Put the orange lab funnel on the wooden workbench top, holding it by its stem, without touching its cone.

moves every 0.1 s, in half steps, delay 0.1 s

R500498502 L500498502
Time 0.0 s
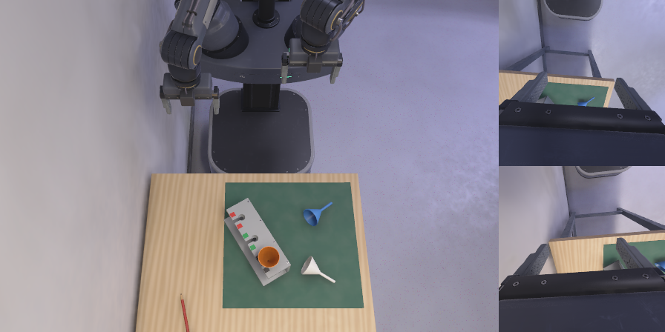C564 R464753410500600500600500499110e489667479 L537739423500600500600500499110e584664484

R500496506 L498500496
R499492510 L493502488498498500500
R497484518 L486504471496496498500
R498476526 L477508453496494498500
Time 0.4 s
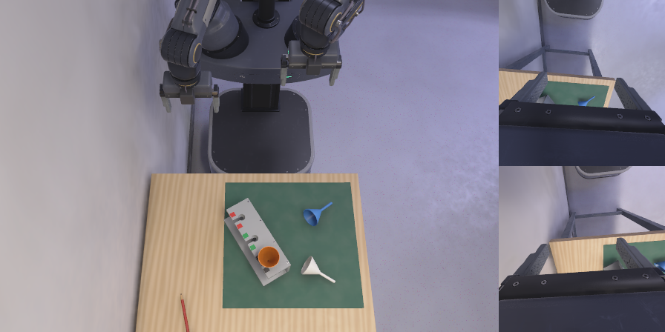C564 R464752411500600500600500499110e489667480 L536739421500600499600500500110e584664482

R496468532 L467514434494492498500
R497460538 L460520415490488497500
R497456544 L455526403484484497500
R497454548 L451530397482480497500
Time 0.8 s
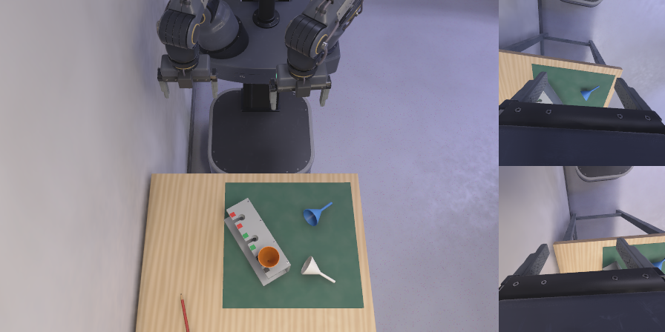C564 R463743420500600500600500499110e486664492 L527744401503600492600498510110e571667467

R495452550 L451534397480476495500
R496450552 L451542395478474494500
R495452550e504502552 L451546399478474494500
R497454548e509506545 L451550403476474496500
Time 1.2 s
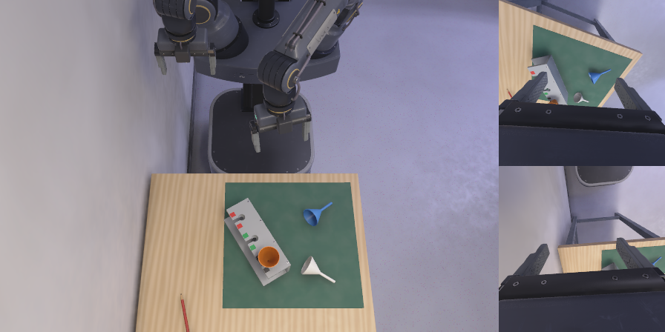C564 R462734429500600499600500499110e485663502 L518752381509598481596496526110e559673456

R499458542e509506537 L452554407476476496500
R499462538 L452560409478476496500
R498470532 L454564417482478495500
R500478524 L457566425484482497500
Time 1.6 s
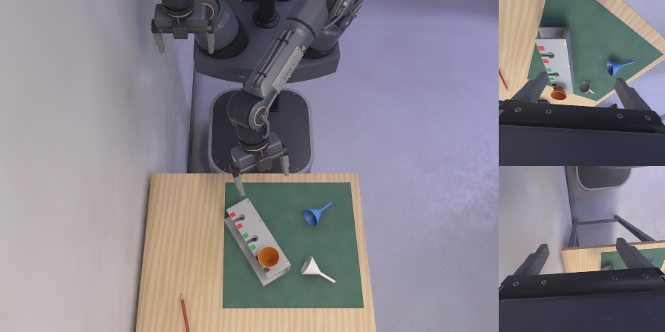C564 R462725438500600500600500499110e486664512 L508764361518593469590498544110e541686444

R499486516 L462562436488488499500
L469554452
L480540467496500500500
R502498502 L487526481
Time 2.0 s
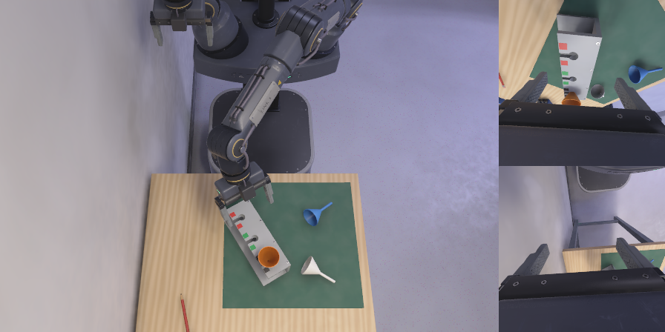C564 R461723440500600500600500499110e487665515 L499778347522591464586499551110e528708433

L493512492
L498504498
hold
hold
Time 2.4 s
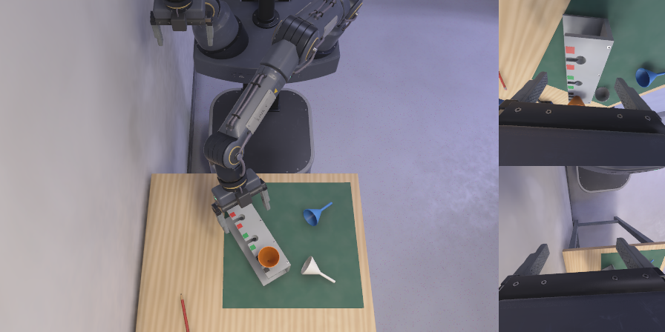C564 R461723440500600500600500499110e487665514 L498780346521591464586500550110e527711432

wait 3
R502498504 L502496504
hold
R502498504
hold
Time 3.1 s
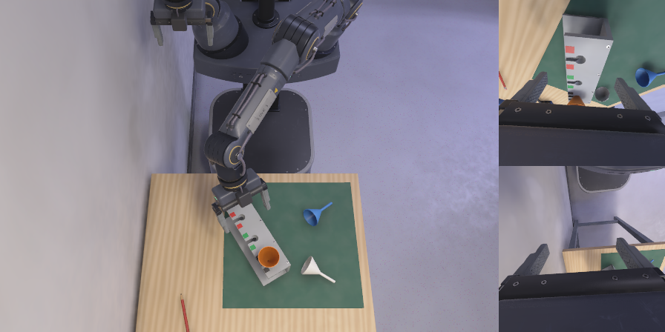C564 R461723440500600500600500499110e487665515 L498780346521591463586500550110e527710432

L502498502
hold
L504502500
L506508498
L508520495
L510530493500500500483
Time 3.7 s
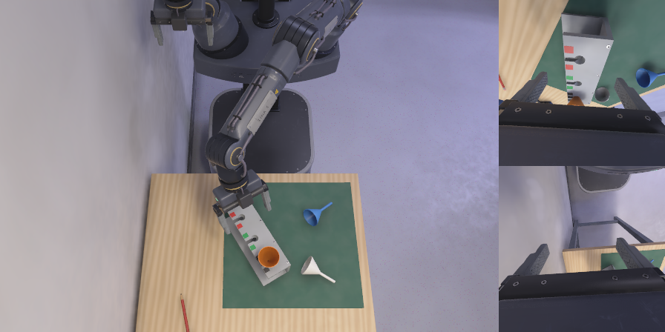C564 R461723440500600500600500499110e487665515 L499782345521591464586500550110e528712432

L509536491
L508538493500500500478
L506532498
L504522500
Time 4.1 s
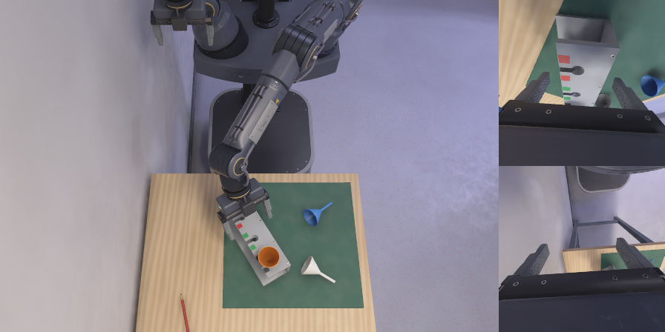C564 R461723440500600500600500499110e487665515 L500790344521591464586500551096e527716430

L502512502
L500506502
hold
hold
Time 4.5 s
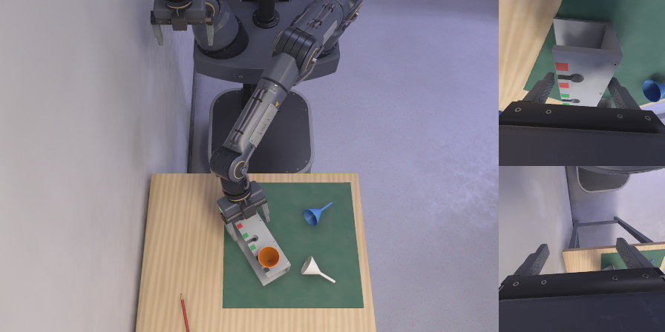C564 R461723440500600500600500499110e487665515 L501792344522591464586500551088e527717429

L502498502498500500460
L502498502498500500460
L500498502500500500460
L500498504500500500460
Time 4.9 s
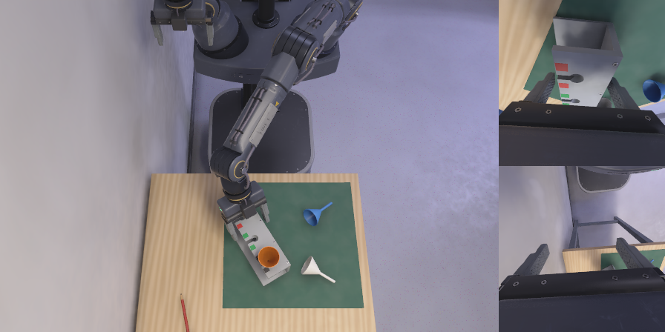C564 R461723440500600500600500499110e487665515 L501792343522591463586500551071e527717429

L502498504500500500460
L500498502500500500490
L500498502500502500490
L502498504500504500490
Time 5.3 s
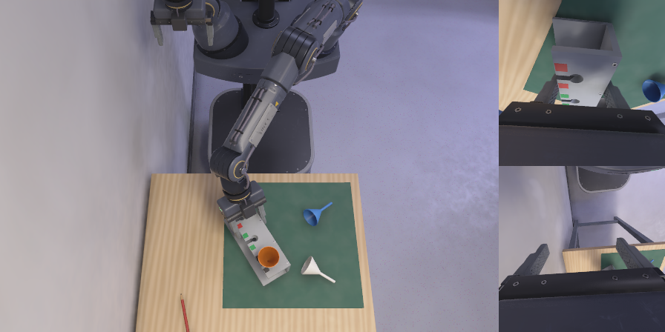C564 R461723440500600500600500499110e487665515 L501792344522591463586500550066e527717429

L505498508500510500500
L507496514500518500500
L509496517500524500500
L511496519500530500500
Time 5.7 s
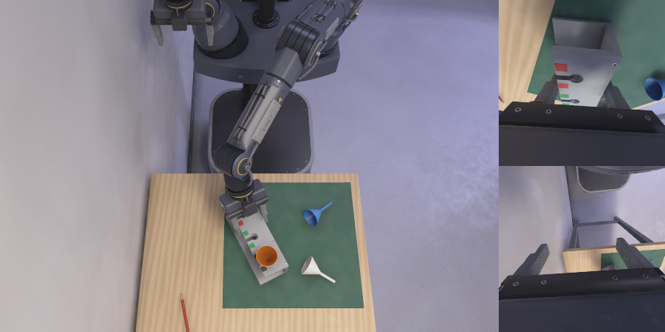C564 R461723440500600500600500499110e487665515 L502792346517591461592500540066e530710431

L513496521500534500500
L513496521500536500500
L513496521500536500500
L511496521500536500500
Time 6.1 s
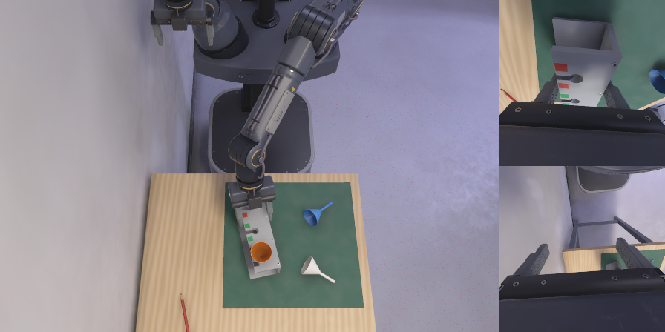C564 R462723440500600500600500499110e487665515 L504792349507591458598500517066e536703432

L513496521500536500500
L513496519500536500500
L513496517500536500500
L511494517500534500500
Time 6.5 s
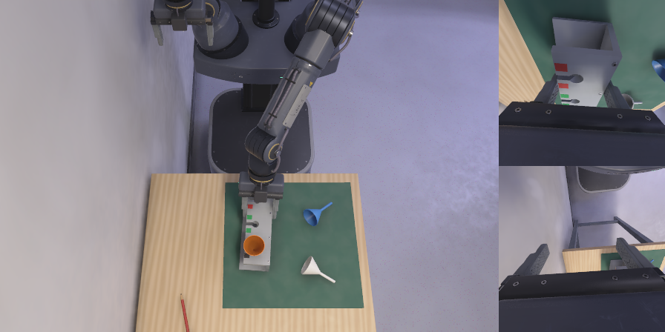C564 R462723440500600500600500499110e487665515 L507792353495591458599500489066e545697433

L509496517500536500500
L509496515500536500500
L511496515498534500500
L511496515500536500500
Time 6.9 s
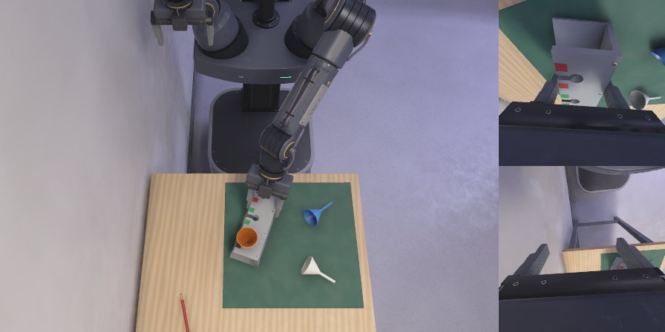C564 R462723440500600500600500499110e487665515 L509792357483591461592500460066e559695431

L511496515500536500500
L509496515498536500500
L507496514498534502500
L507498512500530502500
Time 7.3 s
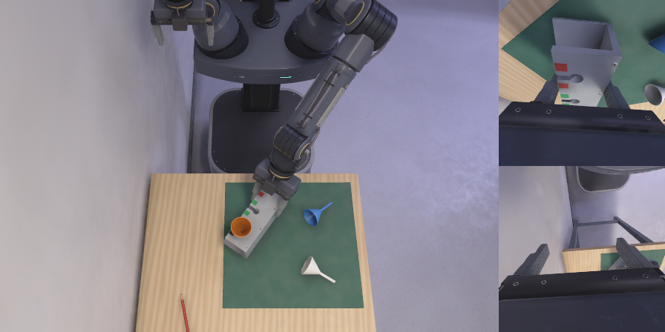C564 R462723440500600500600500499110e487665515 L511792359474591466579500439066e567697430

L507498508500524500500
L502498506498516500500
L500498506498510500500
L500498504500506500500
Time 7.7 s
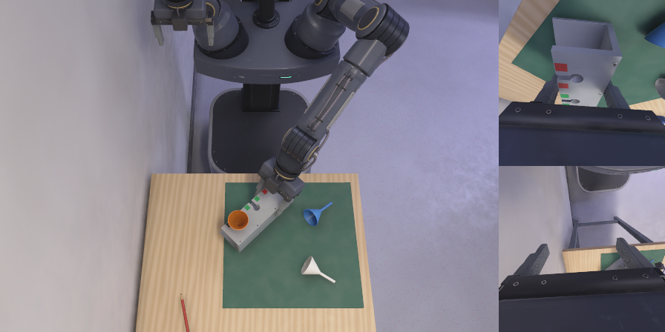C564 R462723440500600500600500499110e487665515 L512792361469591471568500427066e575700429

hold
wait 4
L498498504
hold
hold
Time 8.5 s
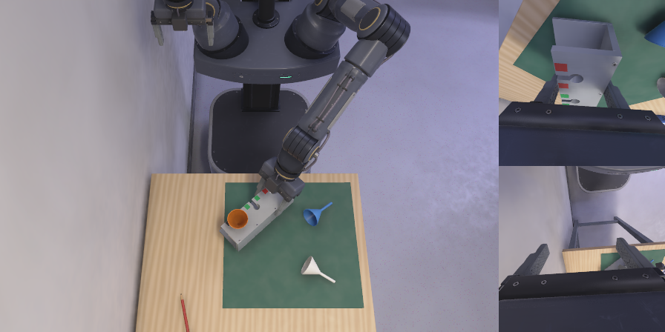C564 R462723440500600500600500499110e487665515 L512792361469591471568500426066e575700429

L498498502500500500527
hold
hold
hold
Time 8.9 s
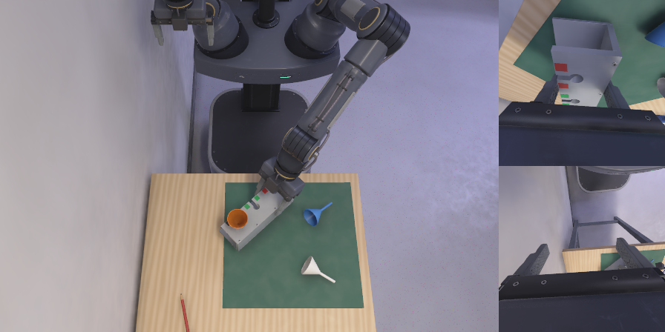C564 R462723440500600500600500499110e487665515 L512792361469591471568500426074e575700429

L500500502
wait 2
L500498502
L500496502
L500490502
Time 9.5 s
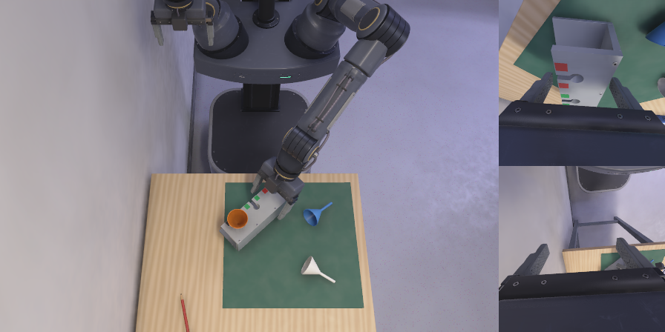C564 R462723440500600500600500499110e487665515 L512792361469591471568500426093e575700429

L500484502
L498470506500502500500
L499452510502506496500
L499442516503520486500
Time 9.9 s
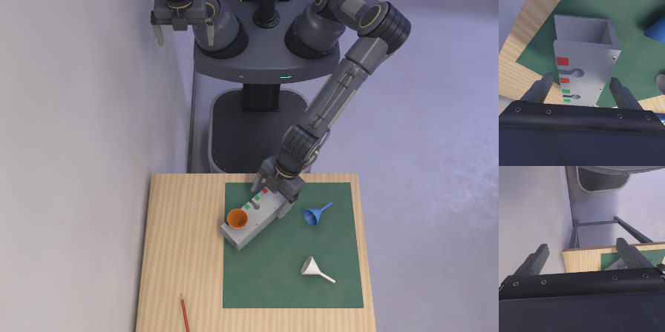C564 R462723440500600500600500499110e487665515 L512788361469591472567500426093e576697431

L498442524504540476500e494490504
L494448528504552468500e482496501
L494462530501556462496e468496500
L490474531499558462500
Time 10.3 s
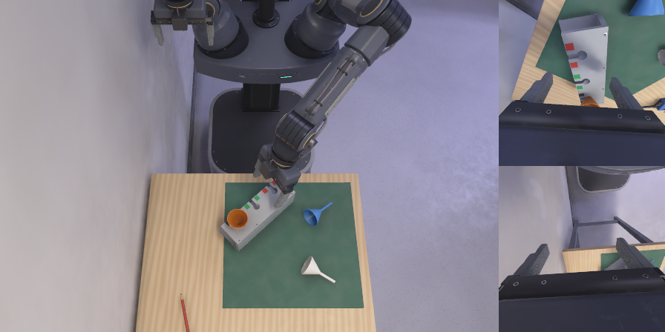C564 R462723440500600500600500499110e487665515 L511776366480596482540491409093e572695432

L490480529497558462491
L488490525494556464500
L485494521490558465484
L481500515488556465500
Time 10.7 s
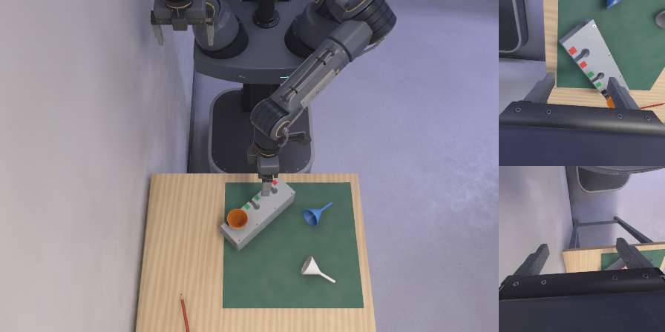C564 R462723440500600500600500499110e487665515 L509773371498599484499484401084e565694432

L477504512484556465491
L472508508479556463500
L470510504475550464490
L464516498471548464500
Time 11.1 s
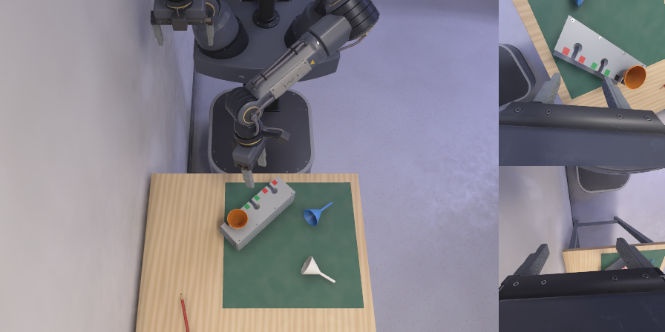C564 R462723440500600500600500499110e487665515 L504774374515594469453479414068e556692434

L459520493467544462490
L455524485463540458500e419520512
L452528479459534457496e405536511
L452532473457522455500e391558514
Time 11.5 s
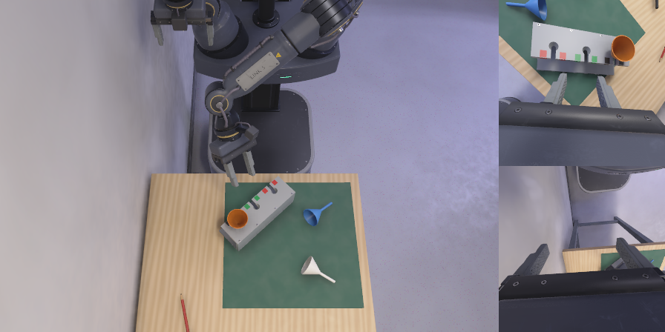C564 R462723440500600500600500499110e487665515 L494779371527573437419482444044e535696438

L454532469457512455500
L462530473461504459500
L474524478468496466500
L487518487478494477500
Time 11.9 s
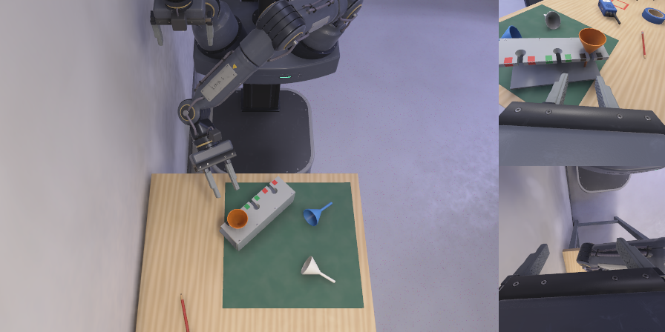C564 R461723440500600500600500499110e487665515 L484786365540540418411496455044e512715441

L496512494487496487500
L500504498494498494500
hold
L502500502
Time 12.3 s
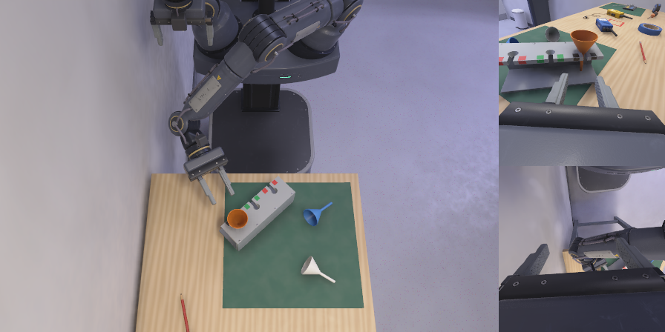C564 R461723440500600500600500499110e487665515 L483789363545530416412500452044e508721442

hold
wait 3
L504498502
hold
L504498500
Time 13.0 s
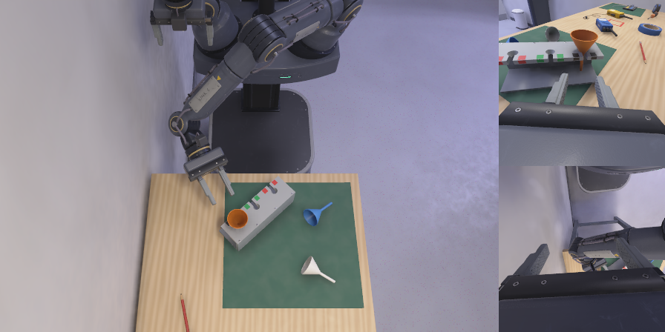C564 R461723440500600500600500499110e487665515 L483789363545530416412500452044e508721442

hold
hold
L504502498500500500497
L509504489500500500493
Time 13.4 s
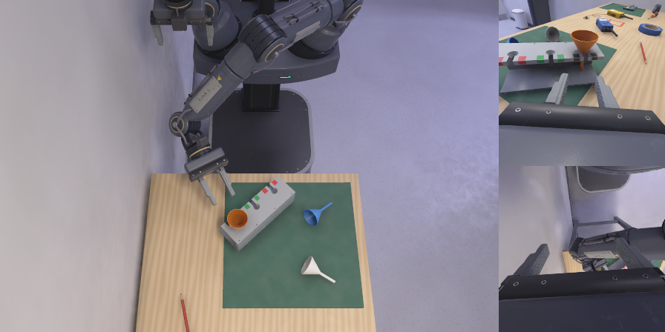C564 R461723440500600500600500499110e487665515 L483789363545530416412500452044e508721442

L515512479
L520520469498500500493
L525526456
L529526450498500498492
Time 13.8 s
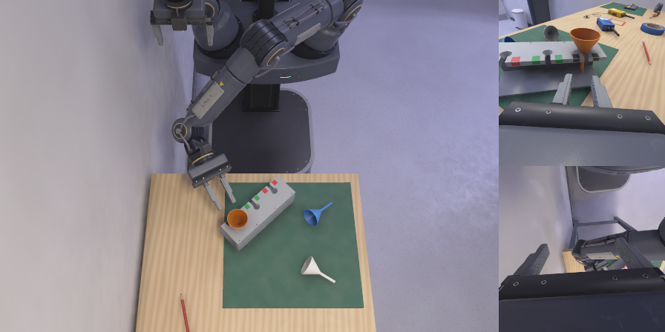C564 R461723440500600500600500499110e487665515 L486793357546529416412500452030e510726439

L529520454
L524514464
L516506473
L511504483
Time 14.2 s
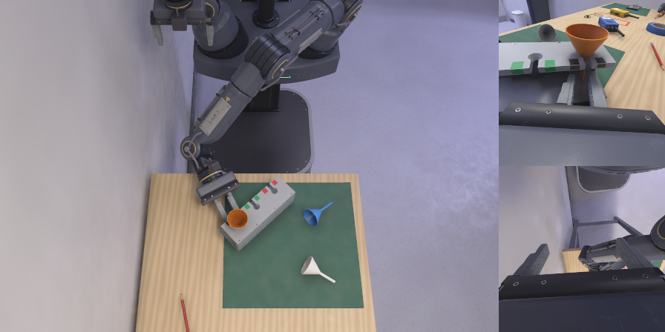C564 R461723440500600500600500499110e487665515 L491797348546528416412500452022e512731436

L507502491
L504500496
L502498498
hold
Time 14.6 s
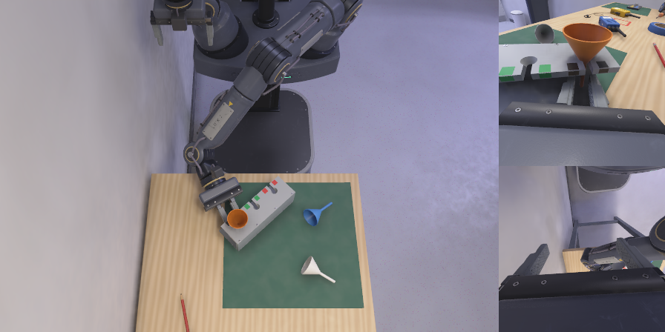C564 R461723440500600500600500499110e487665515 L493798344546528416412500452022e513733434

hold
L502498502500500502493
hold
L502498502500500500500
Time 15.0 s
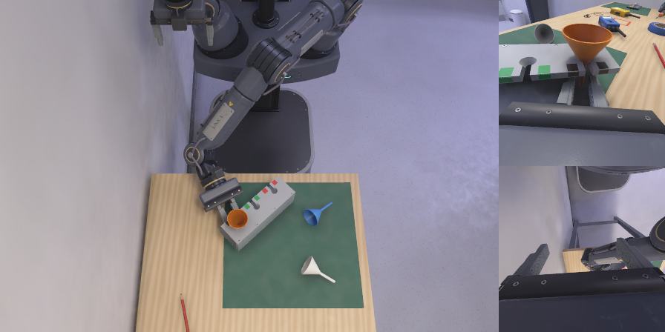C564 R461723440500600500600500499110e487665515 L493798344546528416412500452022e513733434

hold
hold
L500498502500500500494
hold
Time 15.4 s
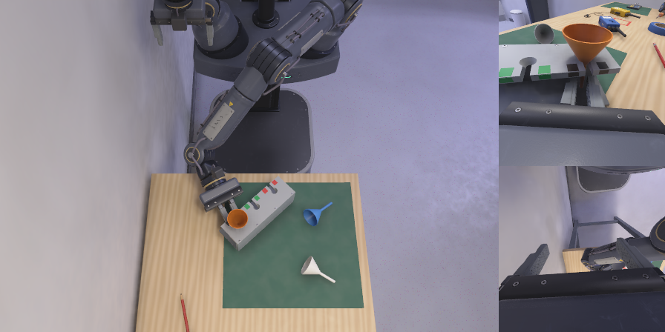C564 R461723440500600500600500499110e487665515 L493798344546528416412500452007e513733434

L502498504500500500497
hold
hold
hold
L500492502
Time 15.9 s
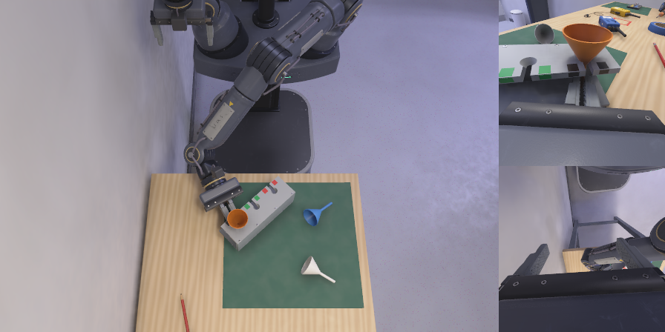C564 R461723440500600500600500499110e487665515 L493798344546528416412500452006e513733434

L500488502
L502484502
L502484502
L502488502
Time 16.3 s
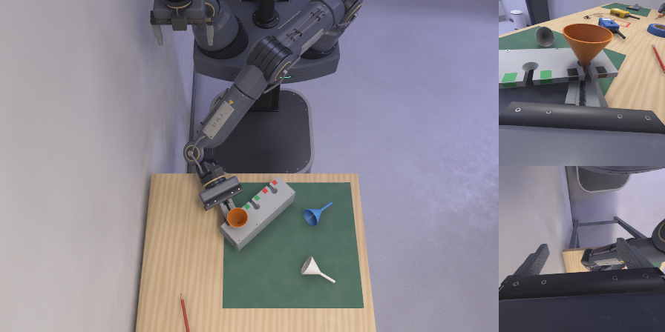C564 R461723440500600500600500499110e487665515 L493795344546528416412500452006e513730435

hold
hold
hold
L498496504
L495494508
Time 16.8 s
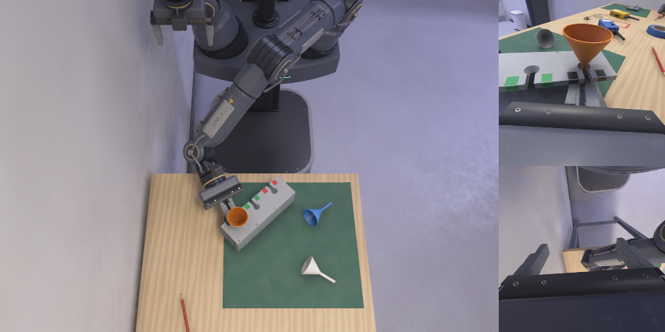C564 R461723440500600500600500499110e487665515 L493794345546528416412500452006e513730435

L489492515
L485490519
L480488525e494494506
L476486530502502502500
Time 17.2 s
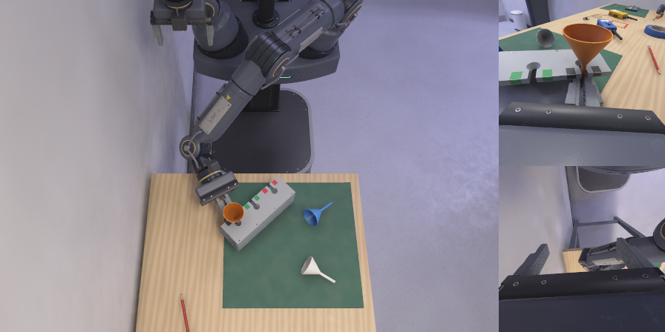C564 R461723440500600500600500499110e487665515 L490793348546529416412500452006e512729436

L478488528515508507500
L480490527527516512500
L484494525535522516500
L484498527541526515500
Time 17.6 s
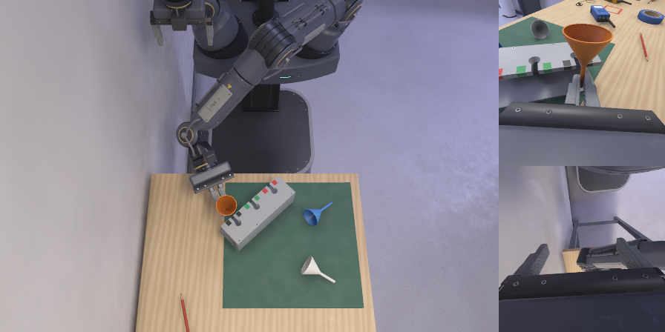C564 R461723440500600500600500499110e487665515 L484791354534546418407501462006e517716436

L484500527543528515500
L484502529543526513500
L482504531545526511500
L482506531545528509500
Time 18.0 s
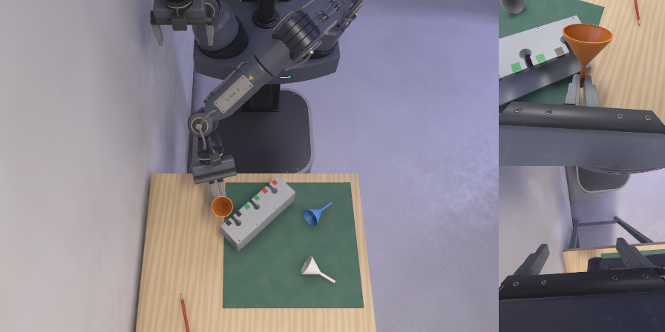C564 R461723440500600500600500499110e487665515 L481792360515570430402501480006e528708433

L482506531545528507500
L482510531544528503500
L484514531544526501500
L484516533546526499500
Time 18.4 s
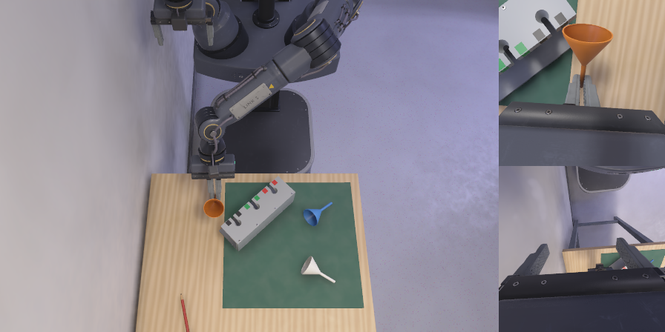C564 R462723440500600500600500499110e487665515 L476794366500590456400501501006e539709428

L482520535546528497500
L482524533542526493500
L486530531541526491500
L488532529537524491500
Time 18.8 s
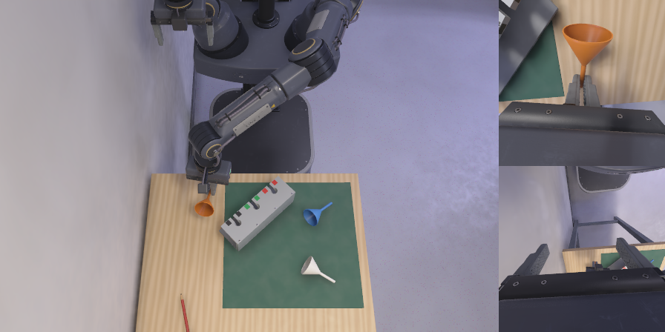C564 R461723440500600500600500499110e487665515 L472799374499600493403500523006e535725423

L493526521524516494500
L497516510508506497500
L500508504
L502504502500500500500
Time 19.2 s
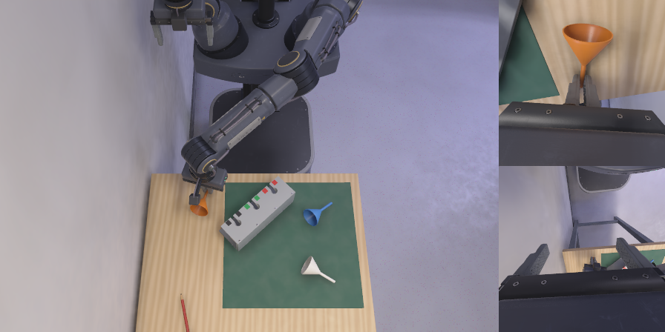C564 R461723440500600500600500499110e487665515 L471804377501600504405500530006e529732424

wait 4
L500500502
L500502502
L502498502
hold
hold
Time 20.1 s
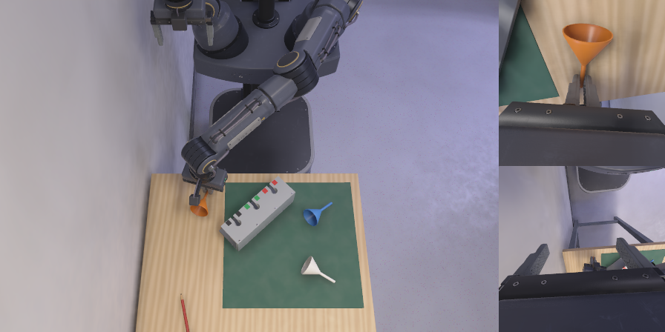C564 R461723440500600500600500499110e487665515 L471804376501600504405500530006e529732424

hold
hold
hold
L500498502500500500525
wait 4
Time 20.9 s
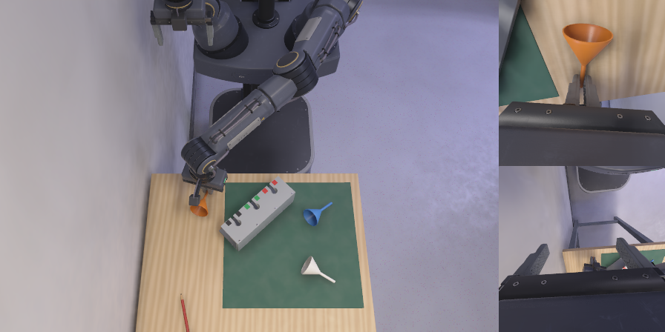C564 R461723440500600500600500499110e487665515 L471804376501600504405500530011e529733424

hold
hold
L502486504
L502472504
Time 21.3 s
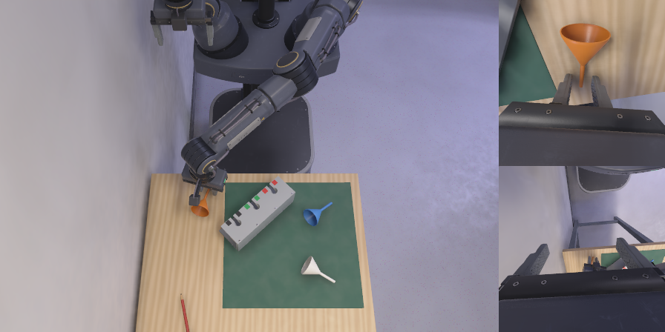C564 R461723440500600500600500499110e487665515 L471804376501600504405500530031e529732424

L504454502
L504440502500500500513
L512430499
L520434501500500500524
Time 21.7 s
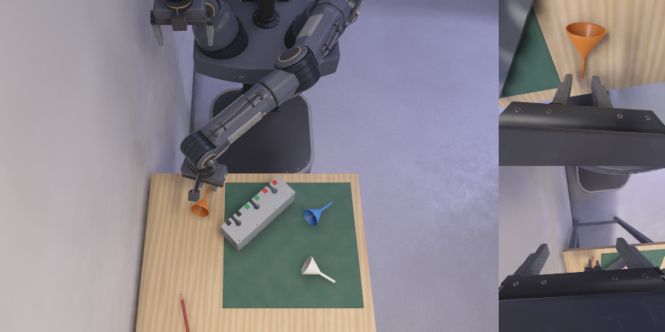C564 R461723440500600500600500499110e487665515 L471795376501600504405500530031e530727425

L524448500
L522464500
L512482501
hold
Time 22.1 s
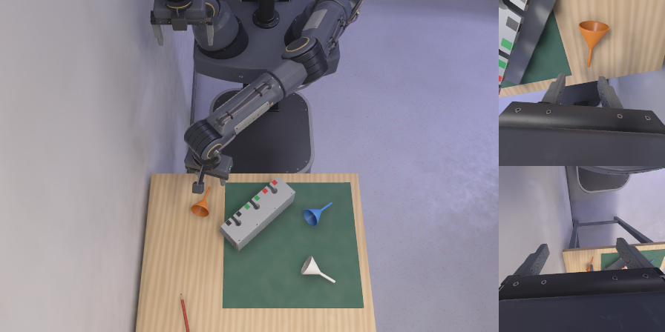C564 R461723440500600500600500499110e487665515 L476784376501600504405500530055e534721425

hold
L502498502
hold
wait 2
L506496500500494502500
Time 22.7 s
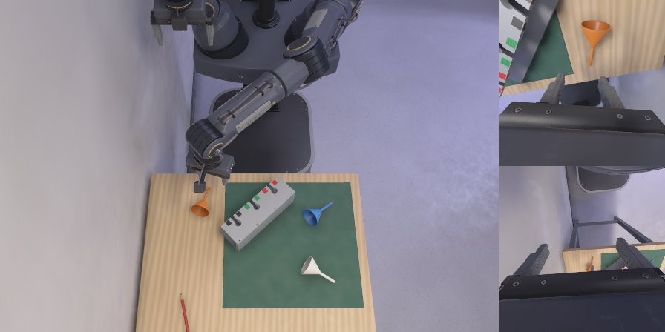C564 R461723440500600500600500499110e487665515 L476783376501600504405500530055e534720425

L514492499502486502500
L522488496502472504500
L530486494505460508508
L534484492507448510500
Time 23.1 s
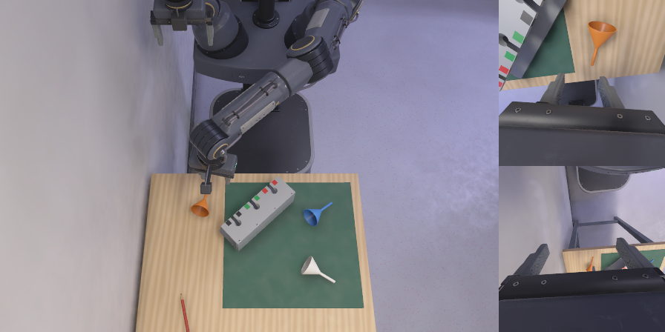C564 R461723440500600500600500499110e487665515 L479782375498600506401497515055e540718424

L536486492507436512517
L534488492507432512500
L530488492507432512524e558486494
L530490492509428513500e558484496
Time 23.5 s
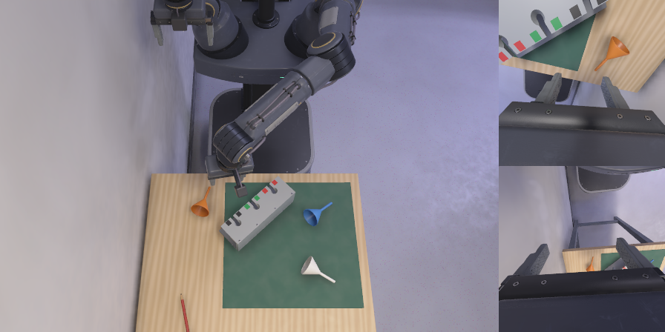C564 R462723440500600500600500499110e487665515 L486779373486599507406489468079e553713422

L530492492509430513509e554480502
L528492492507432512500e548478505
L525494490507430512509
L527496490509430511500
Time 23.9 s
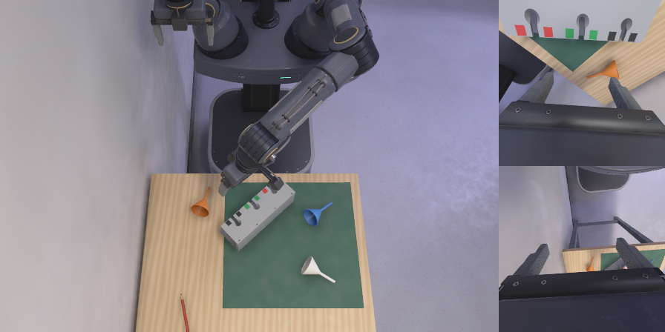C564 R462722440500600500600500499110e487665515 L492777370474597502437485424097e564708423

L529496490509430511506
L529498488507430512500
L527498488507430514504
L531500488507430514500
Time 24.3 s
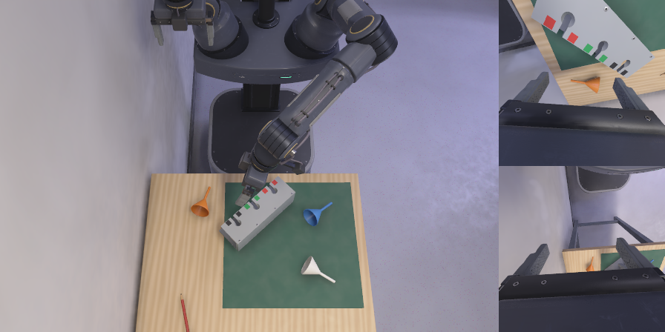C564 R462723440500600500600500499110e487665515 L498777367467594492487487402109e572702427

L533502490509432511500
L535504488509432511500
L537504487507434512500
L535506488505444510500
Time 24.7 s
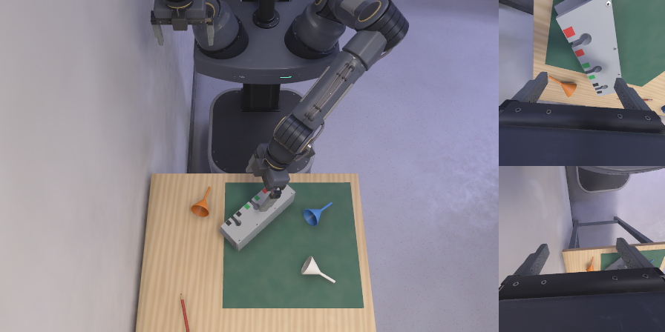C564 R462723440500600500600500499110e487665515 L505778365466592481534493406109e574697431

L533506490505454508500
L526506494504468506500
L518504497502480504500
L508502499
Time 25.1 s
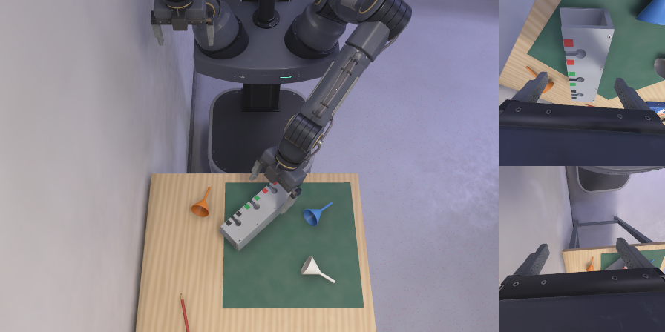C564 R462723440500600500600500499110e487665515 L512780362468591472566500425109e575692434

hold
hold
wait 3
L498498502
hold
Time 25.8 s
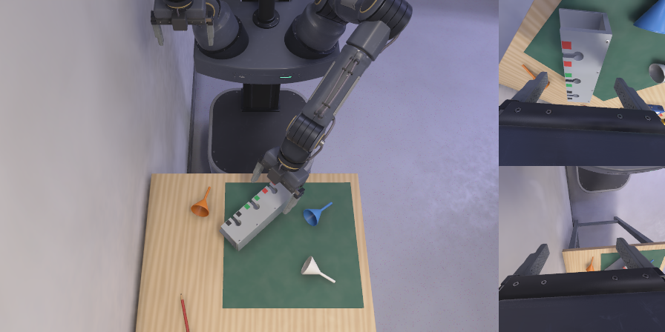C564 R462723440500600500600500499110e487665515 L513780362469591472567500426109e575692434

hold
hold
L498504502
L496510500
L496520498
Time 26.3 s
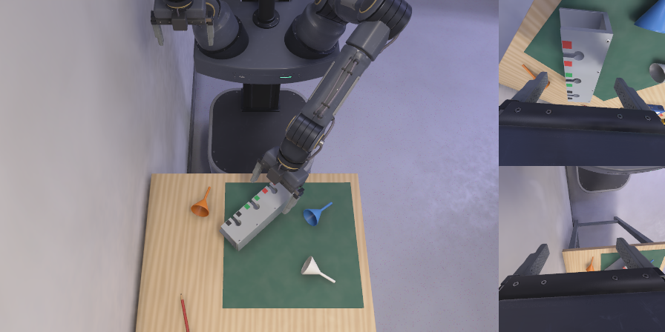C564 R462723440500600500600500499110e487665515 L513781362469591472567500426109e574693434

L496528498500500500484
L498534498500498500500
L498538500500498500479
L498532502
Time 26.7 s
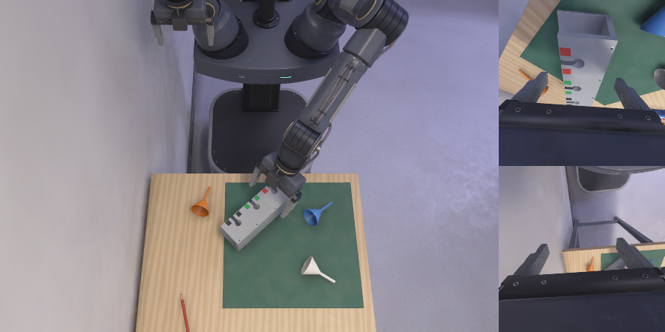C564 R462723440500600500600500499110e487665515 L512788361469591472568500426109e572697431

L500522502
L500512502
L500506502
hold
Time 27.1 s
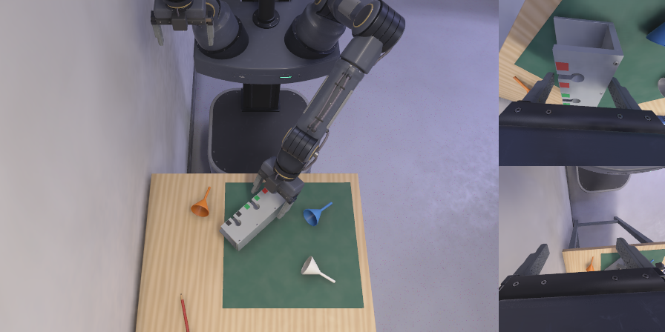C564 R462723440500600500600500499110e487665515 L512792361469591472568500426088e572698430

hold
L500498502500500500460
L500498502500500500460
L500498502500500500460
L500498502500500500460
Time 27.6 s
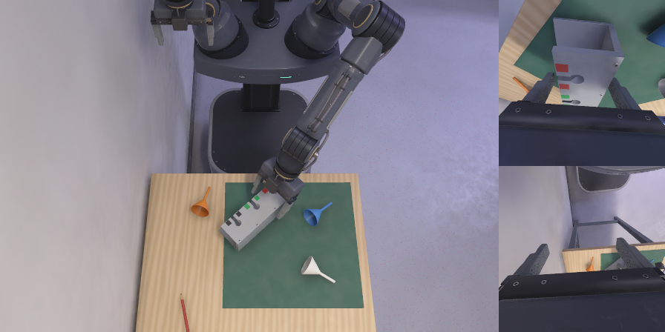C564 R462723440500600500600500499110e487665515 L512793361469591472568500426077e572698429

L500498502500500500460
L498498502500500500490
L498498502500500500490
L498498500500496500490
L498498500500492500500
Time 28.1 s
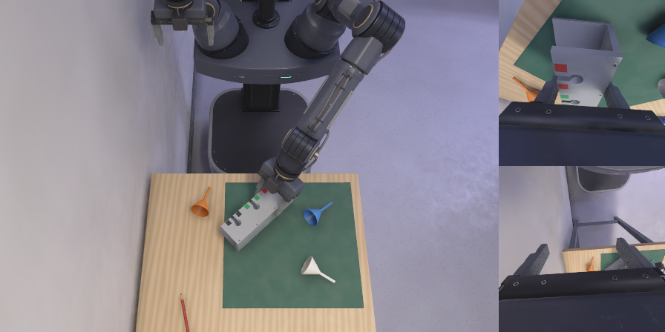C564 R462723440500600500600500499110e487665515 L512793361469591472568500427066e572698430

L496496496500484500500
L495496492498476500500
L495496490498470500500
L493494490500466500500
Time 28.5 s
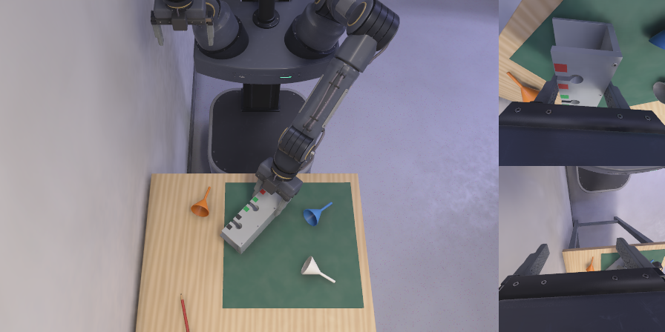C564 R462723440500600500600500499110e487665515 L511793360473591468577500437066e565696431

L491496489500464500500
L491496489498464500500
L493496488498464500500
L491494487498464500500
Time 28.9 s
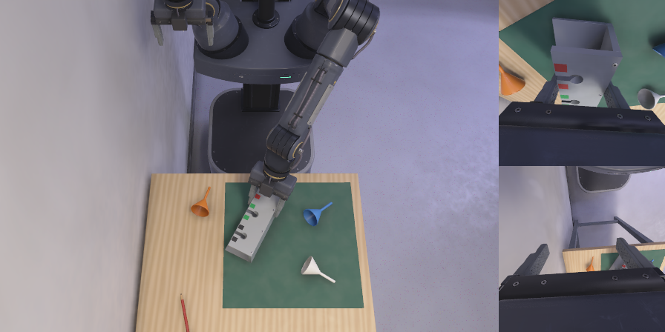C564 R462723440500600500600500499110e487665515 L509793357481591463590500456066e556694432

L489496487498464500500
L489496487498464500500
L491496487498466500500e458514503
L491496485500466500500
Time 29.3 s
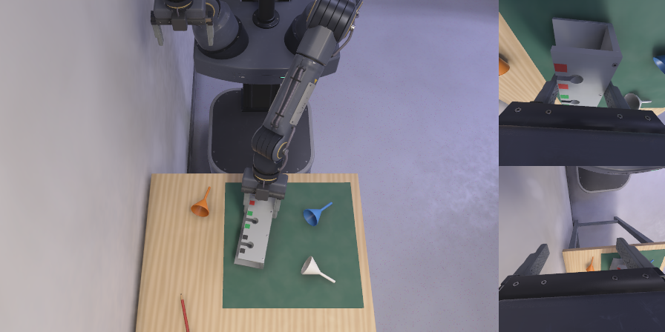C564 R462723440500600500600500499110e487665515 L507793354493591459599500483066e544695434

L489496485500464500500
L489496485498464498500
L489498485498464498500
L491496483498464500500
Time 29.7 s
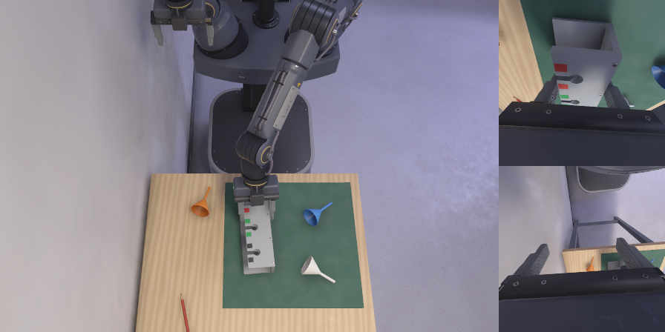C564 R461723440500600500600500499110e487665515 L504793350506591459599500514066e533702434

L491498481498466500500
L491498481498466500500
L491498485498470500500
L493498486500476500500
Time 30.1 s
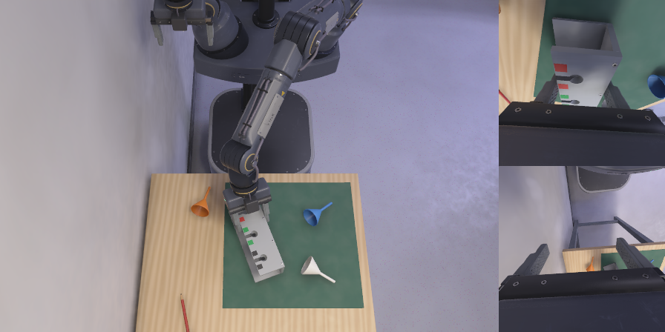C564 R461723440500600500600500499110e487665515 L502793346515591461593500537066e527709433

L495498490500482500500
L498498496500490500500
L500498500500494498500
hold
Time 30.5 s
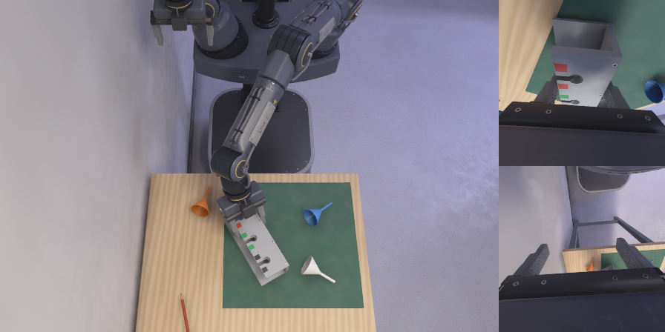C564 R461723440500600500600500499110e487665515 L500793344520591464587500549066e524717431

hold
hold
L504498502
L504498502500500500531
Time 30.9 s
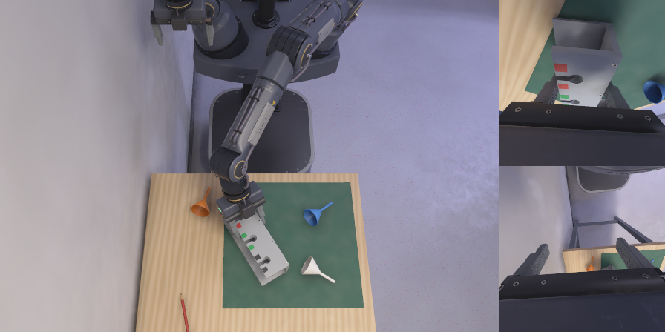C564 R461723440500600500600500499110e487665515 L500793344521591464587500550066e524718431

hold
hold
hold
L502498502
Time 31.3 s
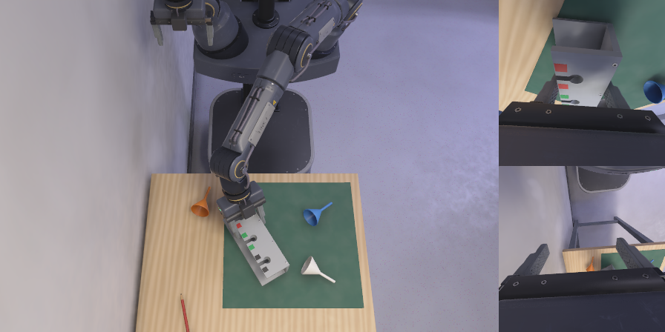C564 R461723440500600500600500499110e487665515 L500793343521591464587500550080e524717431

hold
hold
hold
L502494502
L502486502
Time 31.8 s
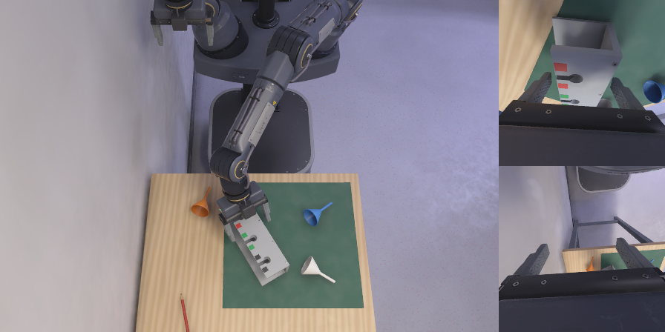C564 R461723440500600500600500499110e487665515 L500793344521591464587500550097e524717431

L500470502500500500505
L500452504
L503436508500500500513
L507422514
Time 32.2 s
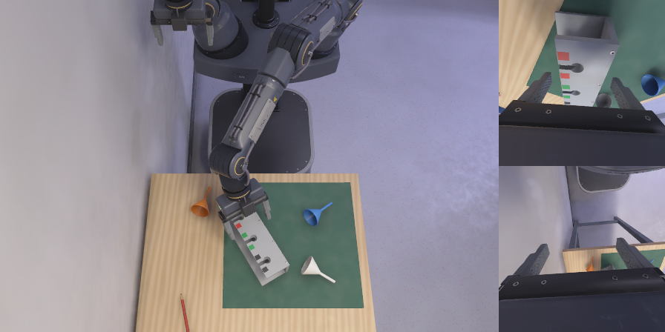C564 R461723440500600500600500499110e487665515 L500787344521591464587500550097e525715432

L512418527
L521428545
L526444554
L526464556
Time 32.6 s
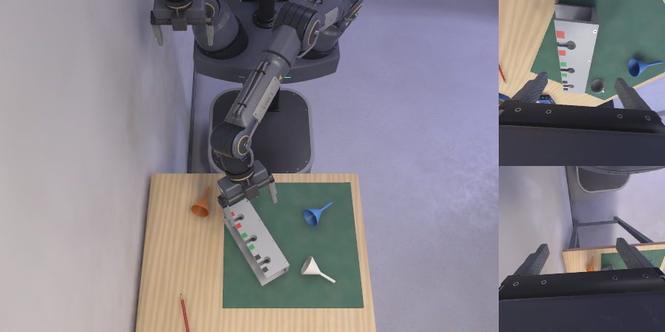C564 R461723440500600500600500499110e487665515 L503769351521591464587500550110e529697440

L521482547
L514490533
L507496520500500500500
L503498508
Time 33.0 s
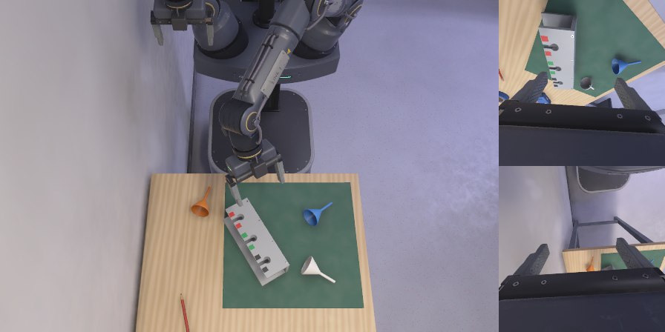C564 R462723440500600500600500499110e487665515 L507765359521591464587500550110e532689446

hold
hold
hold
hold
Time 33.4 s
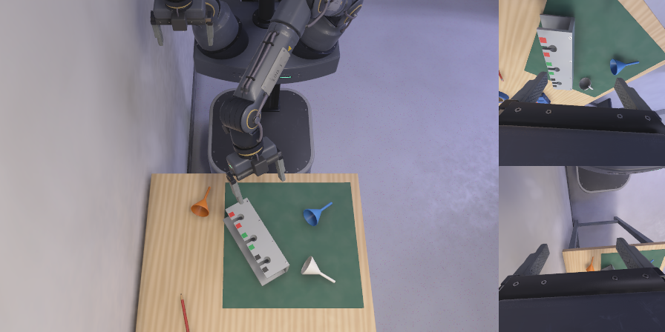C564 R461723440500600500600500499110e487665515 L507765360521591464587500550110e532689446

hold
hold
hold
hold
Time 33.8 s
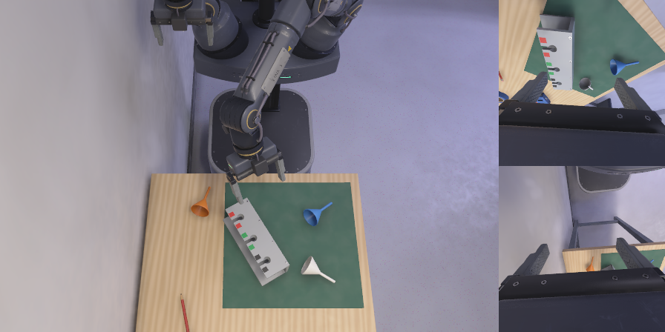C564 R462723440500600500600500499110e487665515 L507765360521591464587500550110e532689446

done
